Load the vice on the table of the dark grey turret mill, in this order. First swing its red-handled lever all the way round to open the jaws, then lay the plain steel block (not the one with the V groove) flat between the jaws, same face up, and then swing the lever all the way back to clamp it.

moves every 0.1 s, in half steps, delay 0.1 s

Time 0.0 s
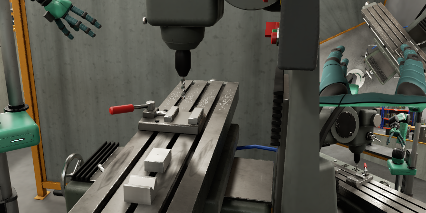C518 R434551607560572534563484424126t518426647i518574647m482574647r482426647e321505594

hold
R500504500
R500514500e500514500
R500530500e500532500
R500546500e500546500
R500556500e500548500
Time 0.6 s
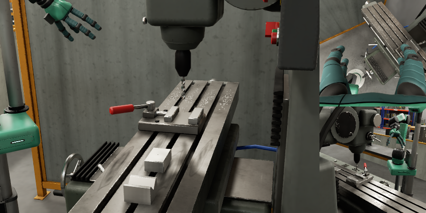C518 R434554607560572534563484424126t518426647i518574647m482574647r482426647e321510594

R500558500e500548500
R500556500e500548500
R500548500e500548500
R500546500e500548500
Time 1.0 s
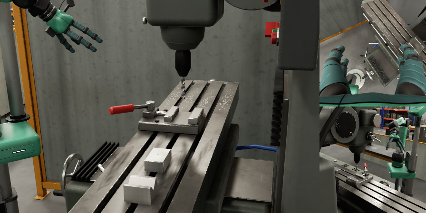C518 R434565607560572534563484424126t518426647i518574647m482574647r482426647e321519594

R500546500e500548500
R500548500e500548500
R500546500e500548500
R500548500e500548500
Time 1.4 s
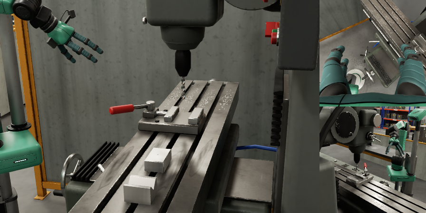C518 R434574607560572534563484424126t518426647i518574647m482574647r482426647e321528594

R500548500e500548500
R500542500e500548500
R500528500e500542500
hold
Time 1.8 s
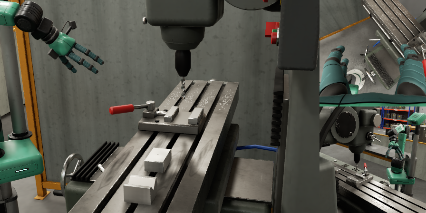C518 R434582607560572534563484424126t518426647i518574647m482574647r482426647e321537594

hold
hold
hold
hold
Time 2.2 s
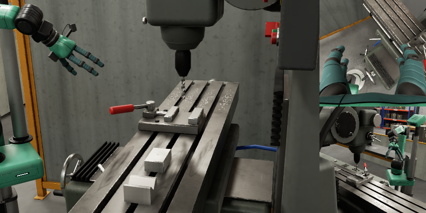C518 R434583607560572534563484424126t518426647i518574647m482574647r482426647e321538594

R523502467503510499500t500502500i500498500m500498500r500502500
R547504435504520500500t500512500i500488500m500488500r500512500
R568506408509528501500
R572506403509530501500t500510499i500489499m500489499r500511499
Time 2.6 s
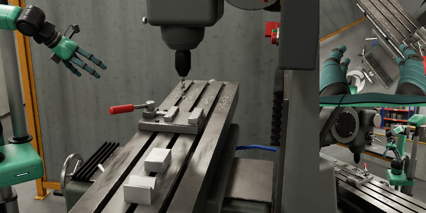C518 R441583598563571530555486418112t518436647i518564647m482564647r482436647e328537595

R569506400510530499500t500507499i500490499m500490499r500510499
R568504398508530498500t500506500i500489500m500489500r500511500
R569506397509530497500t500506500i500488500m500488500r500512500
R569506400509528497500t500506500i500487500m500487500r500513500
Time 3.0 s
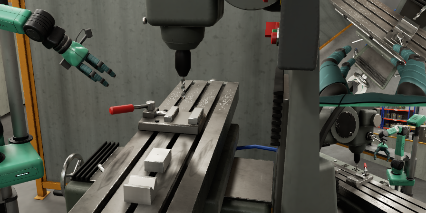C518 R454584579569569522538492408091t518444647i518551647m482551647r482448647e341536592

R567508400510526495500t500507500i500488500m500488500r500512500
R563508402510526495500t500508500i500488500m500488500r500512500
R558508406510524495500t500509500i500489500m500489500r500511500
R552506415509522494500t500509500i500495500m500495500r500505500
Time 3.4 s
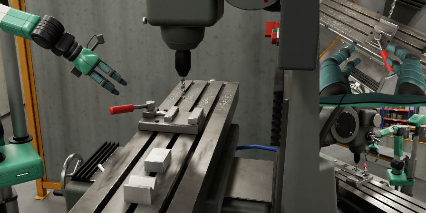C518 R467585560574566515522498403068t518454646i518537647m482537647r482463647e354537585

R536504444505514496500t500509500i500496500m500496500r500504500
Rt500507500i500499500m500499500r500501500
Rt500508499i500486497m500486497r500514497
Rt500504500i500499500m500499500r500501500
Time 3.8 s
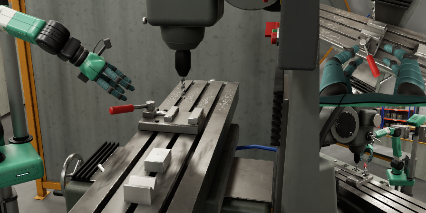C518 R471586553575564512516500401053t518464646i518532646m482532646r482468646e358538582

Rt500507500i500491499m500491499r500509499
R500508500t500501500i500505501m500505501r500495501
R497520501r500496501
R497536501
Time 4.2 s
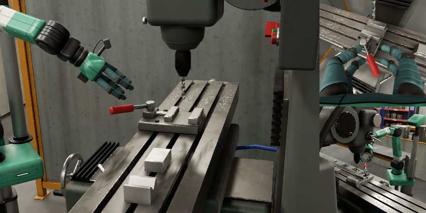C518 R471587553576564512516500401047t518467646i518530646m482530646r482470646e358538582

R498550499500502500500t500500501
R498550499t500509501i500496501m500496501r500505500
R497544501
R499528502t500505500i500495500m500495500
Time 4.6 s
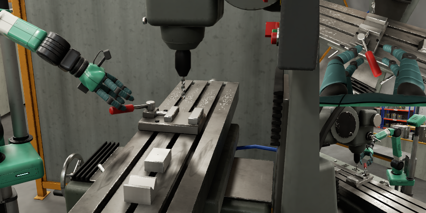C518 R471596553576564512516500401040t518473647i518530647m482530647r482471647e359538581

R500516500t500503500i500494500m500494500r500505500
R500504500t500506498i500492498m500492498r500507498
Rt500501500i500497500m500497500r500503500
hold
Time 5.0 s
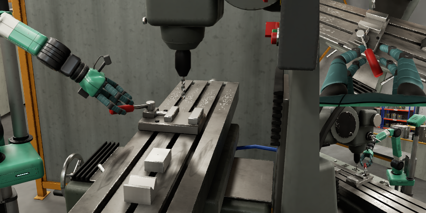C518 R470598553576564512516500401029t518478646i518523646m482523646r482477646e359538581

R498500503500502500500
R489500517500508500500t500499500
R479500536500518500500
R472500558500526500500
R471500571502532501500
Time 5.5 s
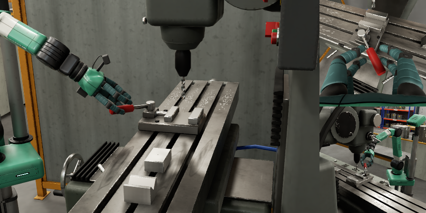C518 R469598556577564506508499400032t518476647i518524647m482534649r482476647e354537586

R473500571502530501500m500485497
R481500564502524501500m500480496
R490502553502520501500m500476495
R495502549502518501500m500473494
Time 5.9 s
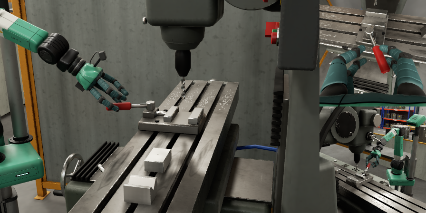C518 R465598567577564493491499400032t518476647i518524647m482540649r482476647e347536590

R499500547502516501500m500471493
R502500544502516501500m500469492
R507500545502516501500m500468491
R511500550503518499500m500468490
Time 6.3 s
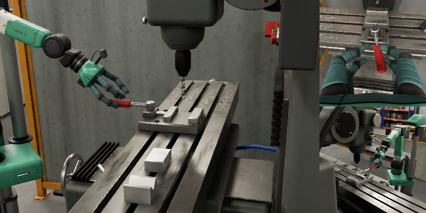C518 R465598573575564485481499402032t518476647i518524647m482534648r482476647e346536591

R520500558503520499500m500469490
R531498567503524499500m500471490
R548498574500530500500m500472490
R562496578501534498500
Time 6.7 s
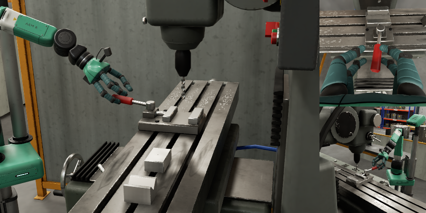C518 R469598582572565475468499405032t518476647i518524647m482525646r482476647e353537593

R565498568501532498500
R562496554502524497500
R552496538501514498500
R544498528
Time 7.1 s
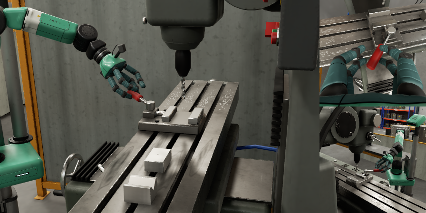C518 R479598591566565462451499413032t518476647i518524647m482523646r482476647e367540599

R532498521
Rm500475491
hold
Rm500471491
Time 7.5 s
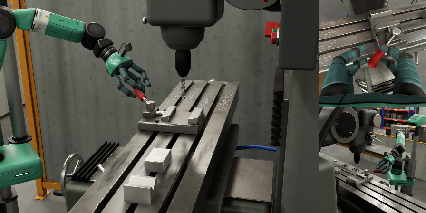C518 R481598593564565460449499414032t518476647i518524647m482528646r482476647e370541600

hold
R513492506t500488500i500513500m500482494r500487500
R500480500t500476500i500525500m500496498r500476500
R495456490t500468500i500532500m500510501r500468500
R495426478500496496500m500515501
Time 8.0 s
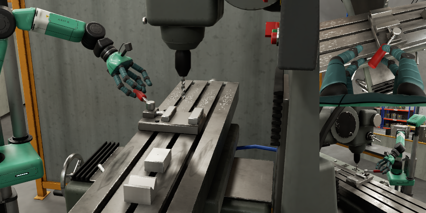C518 R481596593565565461449499414064t518459647i518539647m482528646r482461647e368540599

R499432450499496497500m500524501
R506464413499494497500m500522499
R511500386499492497500m500516499
R513516373498490496500
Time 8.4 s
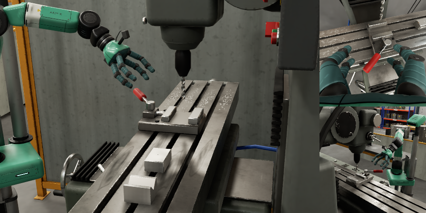C518 R481587583568564463452500412099t518442647i518557647m482552647r482443647e364539594

R513516373498490496500
R512518374498492496500
R513518376499492497500
R513518376498492496500
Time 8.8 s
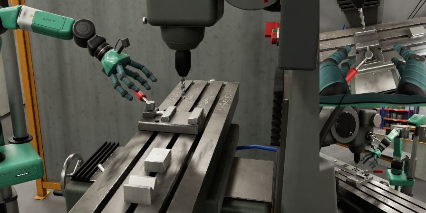C518 R484590559571562467457500409100t518442647i518557647m482557647r482443647e365539588

R512516377498492496500
R511516379497492498500
R512516382497492498500
R513518380498492496500
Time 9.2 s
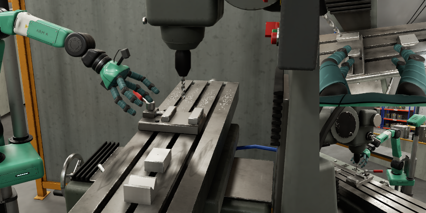C518 R486593536574561470462500407100t518442647i518557647m482557647r482443647e371541580

R513518380498492496500
R512518377498492496500
R513518380499490497500
R513518384499490497500
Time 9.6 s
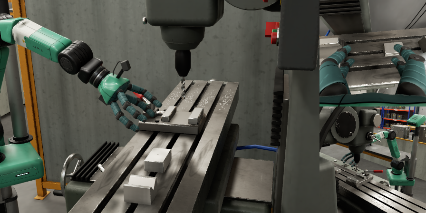C518 R488596513576559474467500406100t518442647i518557647m482557647r482443647e378547567

R512514401498492496500
R508510424
R505506456498498499500
hold
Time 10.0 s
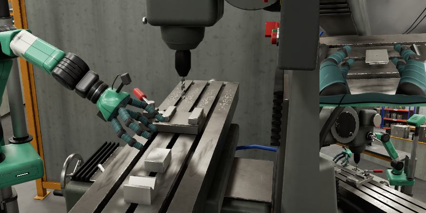C518 R490599496578557477472500404100t518442647i518557647m482557647r482443647e383553557

hold
R500500500
hold
R501502498
R508514498
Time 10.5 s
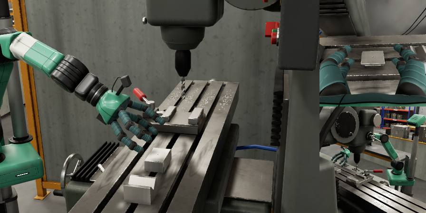C518 R490599495578557477472500404100t518442647i518557647m482557647r482443647e383553557

R516530498
R524546496
R526554493t500508500i500495500m500495500r500505500
R524548492t500514500i500489500m500489500r500511500
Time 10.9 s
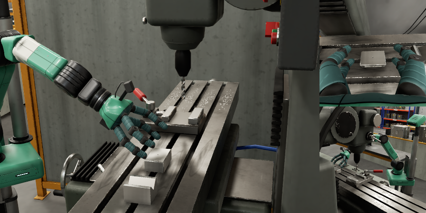C518 R493605494578558477472500404099t518442647i518557647m482557647r482443647e387556555

R520540494500498500500i500489500m500488500r500511500
R512522496i500489500m500488500r500511500
R506510499t500503500i500488500m500488500r500512500
Rt500502500i500488500m500501500r500499500
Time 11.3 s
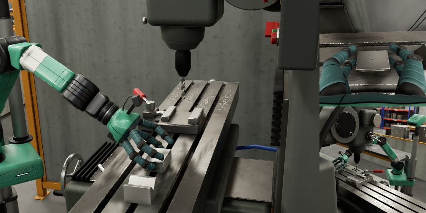C518 R497611493579558478473500404073t518455647i518545647m482546647r482453647e390559553

Rt500505500i500495500m500501500r500499500
Rt500507500i500495500
Rt500502500i500495499m500495500r500505500
Rt500511498i500479495m500478497r500522497
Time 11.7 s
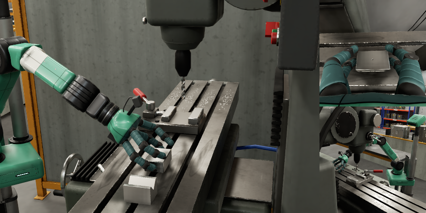C518 R497611493579558478473500404059t518461647i518536647m482547647r482452647e390559553

Rt500522494i500464487m500460491r500540491
Rt500531490i500458480m500448483r500552483
Rt500520494i500474488m500452486r500548486
Rt500484505i500530510m500488500r500513500
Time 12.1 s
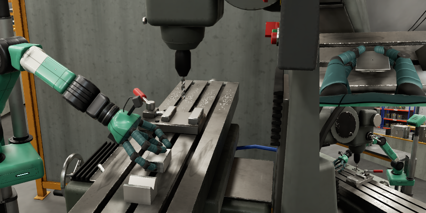C518 R497611493579558478473500404000t518486640i518499633m482544646r482455646e390559553

Ri500534513m500486500r500515500
Rt500482505i500533511m500484500r500517500
Rm500481499r500520499
Rm500479498r500522498
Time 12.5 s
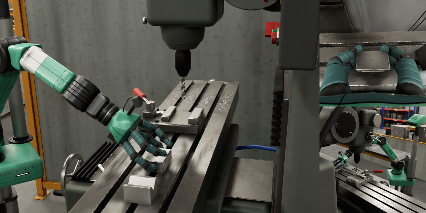C518 R497611493579558478473500404048t518467646i518531646m482545647r482454647e390559553

Rm500476498r500524498
Rm500474497r500526497
Rm500472497r500528497
Rm500470496r500530496
Rm500469495r500532495
Rm500467494r500534494
Rm500465493r500536493
Rm500463492r500538492
Rm500461491r500540491
Rm500460490r500541490
R500496500m500458489r500543489
R500484500m500456488r500545488
R500470504m500455487r500546487
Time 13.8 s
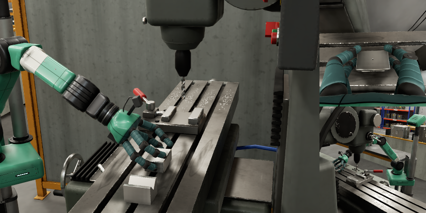C518 R497611493579558478473500404052t518466647i518534647m482545647r482455647e390559553

R500454512m500453486r500548486
R495446518m500452486
R495454523
R496470517
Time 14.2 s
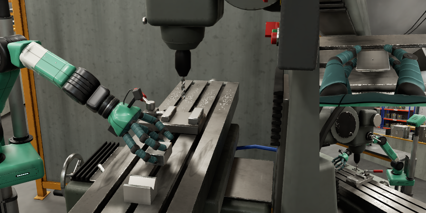C518 R497605495579558478473500404052t518466647i518534647m482545647r482455647e388556555

R498484511
hold
hold
hold
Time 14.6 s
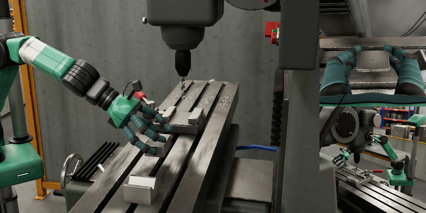C518 R497603497579558478473500404052t518466647i518534647m482545647r482455647e388556556

hold
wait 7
R497490519
R496484543
R497476579
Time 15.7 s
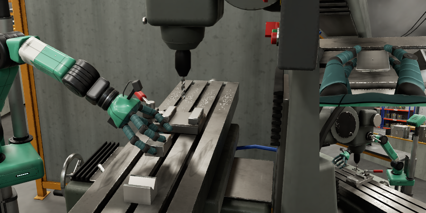C518 R497602499579557478473500404052t518466647i518534647m482545647r482455647e387554558

R496470602
R496466617
R498466622
R499470623500498500500
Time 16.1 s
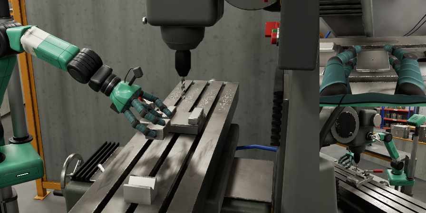C518 R497597520579557477472500404052t518466647i518534647m482545647r482455647e382548569

R504474624
R511482624
R518488623
R524496618
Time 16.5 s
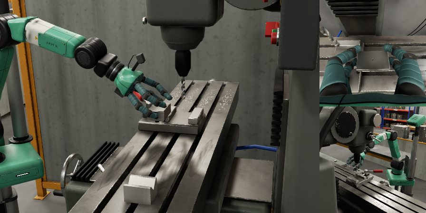C518 R499594543579557478473500404052t518466647i518534647m482545647r482455647e379544580

R525502609
R521502585
R515500562
R506496532
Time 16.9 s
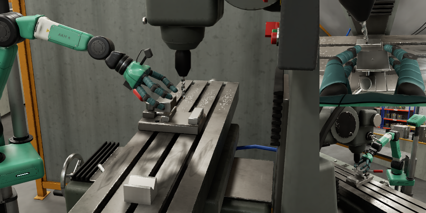C518 R504595560579557478473500404052t518466647i518534647m482544647r482455647e381545585

hold
hold
hold
hold
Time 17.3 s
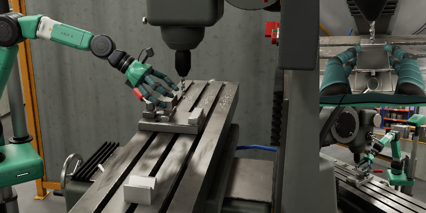C518 R504595561579557478473500404052t518466647i518534647m482545647r482455647e381545586

R497496501
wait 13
R510504499
R524510496
R536512492
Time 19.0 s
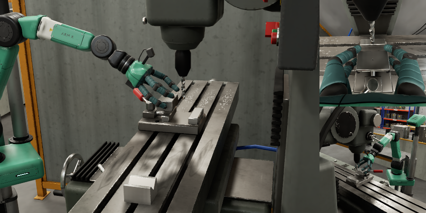C518 R506596561579557478473500404052t518466647i518534647m482545647r482455647e383546586

R537504491
R533498490
R529496492
R523496494
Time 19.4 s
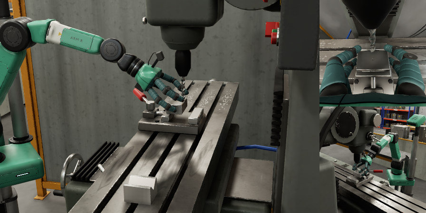C518 R513597559579557478473500404052t518466647i518534647m482545647r482455647e390549584

R515498495
R506502499
R500510500
R499516502
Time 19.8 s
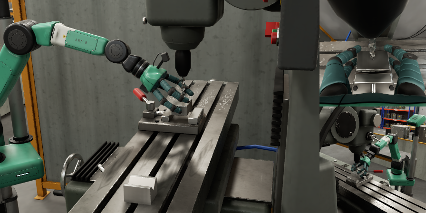C518 R515599558579557478473500404052t518466647i518534647m482545647r482455647e392551584

R497520501
R496518502
R494514501
R496510502
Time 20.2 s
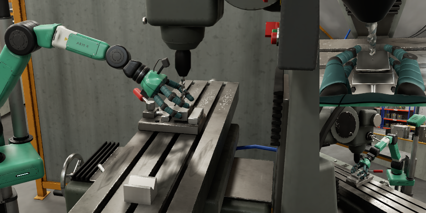C518 R515603558579557478473500404052t518466647i518534647m482545647r482455647e393551584

R497504501t500490500i500510500m500460490r500540490
R497502501t500478500i500522500m500471496r500529496
Rt500473500i500527500m500480500r500520500
Rm500484501r500516501
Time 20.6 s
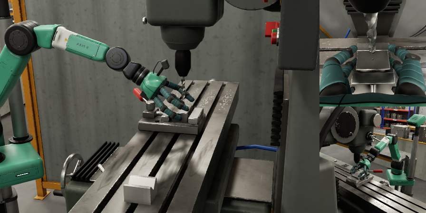C518 R515604558579557478473500404089t518447647i518552647m482545648r482455648e393551584

Ri500511499m500487501r500513501
R500504500m500490501r500510501
Rm500493501r500507501
Rm500497501r500503501
Rm500500501r500500501
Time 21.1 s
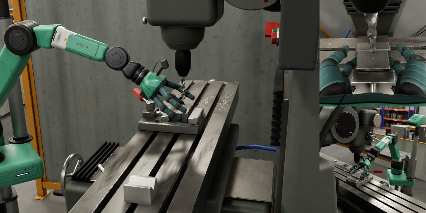C518 R515604558579557478473500404109t518437647i518563647m482546649r482454649e393551584

Rm500503500r500497500
Rm500506499r500494499
Rm500508499r500491499
Rm500512498r500488498
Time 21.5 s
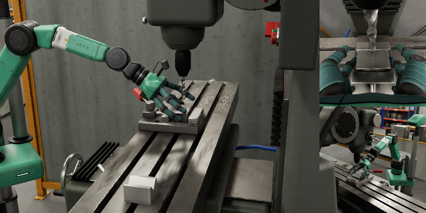C518 R515604558579557478473500404109t518437647i518563647m482552649r482448649e393551584

Rm500511498r500489498
Rm500508498
hold
Rr500498499
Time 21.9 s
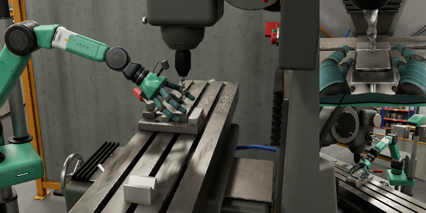C518 R515604558579557478473500404109t518437647i518563647m482562647r482438647e393551584

hold
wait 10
R486488503
R469474508
R447454516
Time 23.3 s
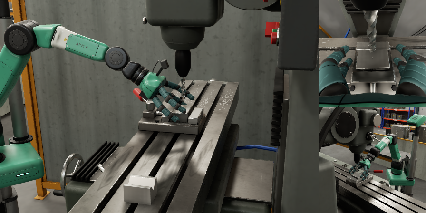C518 R513602559579557478473500404110t518437647i518563647m482563647r482437647e390550584

R431444522500502500500t500507500i500494500m500495500r500506500
R423440534501504503500t500513500i500488500m500489500r500512500
R419446548502510504500i500488500m500489500r500512500
R422460569503518507500t500507500i500488500m500489500r500512500
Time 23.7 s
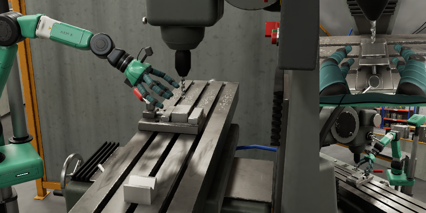C518 R499592565578558476471500404089t518448647i518553647m482554647r482447647e376543588

R428476587503524509500t500503500i500488500m500489500r500512500
R436486596503528509500t500503500i500488500m500489500r500512500
R442496591503528509500t500505500i500488500m500489500r500512500
R458518566503522507500t500508500i500495500m500490500r500505500
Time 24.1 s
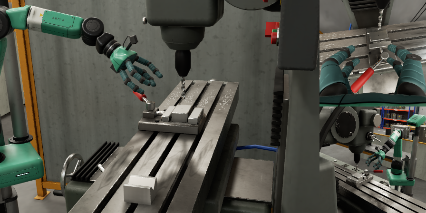C518 R486588581570562465456500410071t518453647i518540647m482542647r482460647e368540595

R474542540501514506500t500509500i500491500m500491500r500509500
R491552518t500509500i500488500m500488500r500512500
R498548506502502501500t500512500i500488500m500488500r500512500
R499530502t500512500i500495500m500494500r500505500
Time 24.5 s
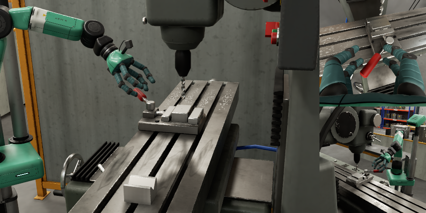C518 R483596586566564461450499413048t518464647i518528647m482529647r482472647e369540597

Rt500512500i500496500m500495500r500504500
Rt500507499i500487497m500487497r500513497
Rt500516494i500471489m500471489r500529489
Rt500518493i500468487m500467486r500532487
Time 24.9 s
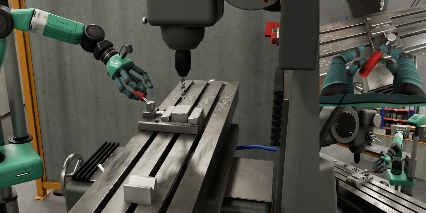C518 R483598586566564462450500413021t518478645i518515644m482524647r482478646e369540597

R491500496500494500500t500498502i500509503m500500499r500498501
R473500490500484500500i500521508m500501500r500497501
R450500475500474500500r500497500
R432500458499466502500t500496501m500502501
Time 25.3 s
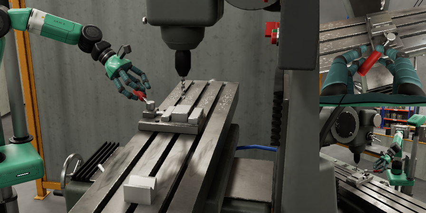C518 R480598585569564467456500410027t518477647i518520646m482524646r482469648e363539595

R427500451501462503500r500507498
R437500450501466503500r500512497
R454498454500472500500r500516497
R465498458497478501500r500519496
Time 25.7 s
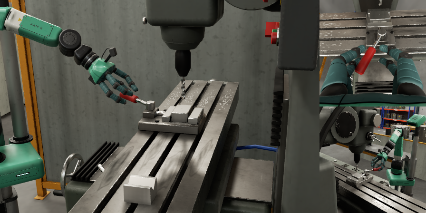C518 R470598577574564482476501403032t518476647i518524647m482525647r482463649e351536591

R471498460499482502500r500522495
R475498460499484502500r500525494
R480498461499484502500r500527493
R482498458499482502500r500529492
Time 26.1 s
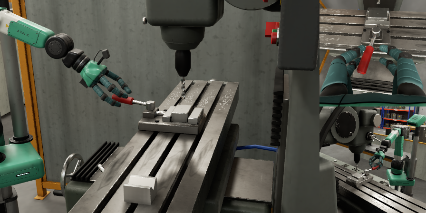C518 R466598571576564489486500401032t518476647i518524647m482525647r482464648e347536591

R486498451499480502500r500530491
R489498443500478500500r500530490
R495496430498476499500r500529490
R504496417498470499500r500529490
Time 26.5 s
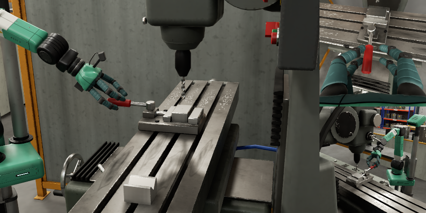C518 R465599563576565500499501400032t518476647i518524647m482525647r482471647e349536589

R513494413498472499500r500528490
R519494419499476497500r500528490
R521494435499486497500r500527490
R521494449
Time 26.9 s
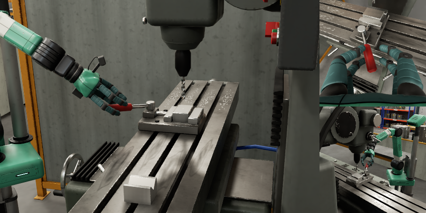C518 R467599552575565513515501401032t518476647i518524647m482525647r482474646e358538581

R520494458497500498500r500527490
R517494466r500531489
Rr500535489
Rr500539488
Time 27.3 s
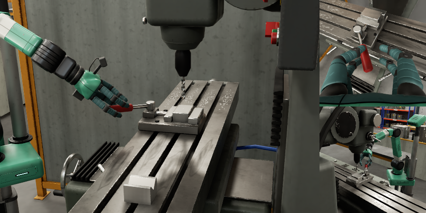C518 R467599549575565514517501402032t518476647i518524647m482525647r482465647e360539579

Rr500541487
R512494481t500493500i500508500m500507500r500536489
R505492496498506496500t500481500i500519500m500519500r500525493
R496486509498508496500t500472500i500528500m500528500r500514497
R493464519499510497500r500509498
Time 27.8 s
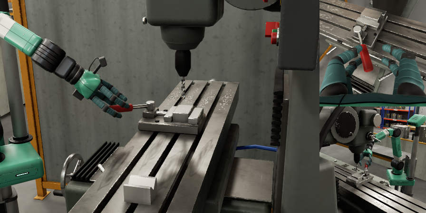C518 R467598550575565512516500401064t518459647i518539647m482540647r482468647e358538581

R486436522m500513499r500504499
R473416520r500496500
R460408517r500480502
R461420513r500476501
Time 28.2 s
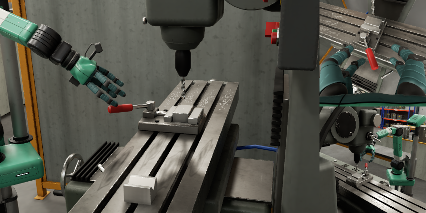C518 R463584554576564510512500401089t518447647i518552647m482553647r482467646e350536586

R469442508r500480500
R483472504
R494488501
Rr500498500
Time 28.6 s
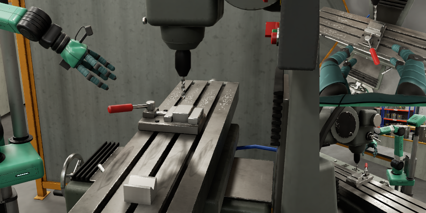C518 R459577555576564510512500401090t518447647i518552647m482553646r482448646e346536588

hold
R500500500
hold
hold
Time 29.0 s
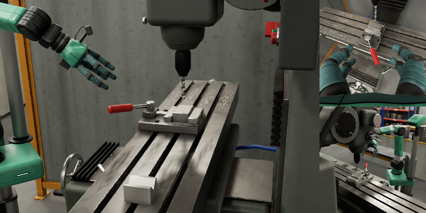C518 R459577555576564510512500401090t518447647i518552647m482553646r482447647e346536588

hold
hold
hold
hold
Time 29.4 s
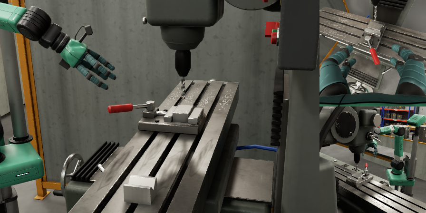C518 R459577555576564510512500401090t518447647i518552647m482553646r482447647e346536588

done
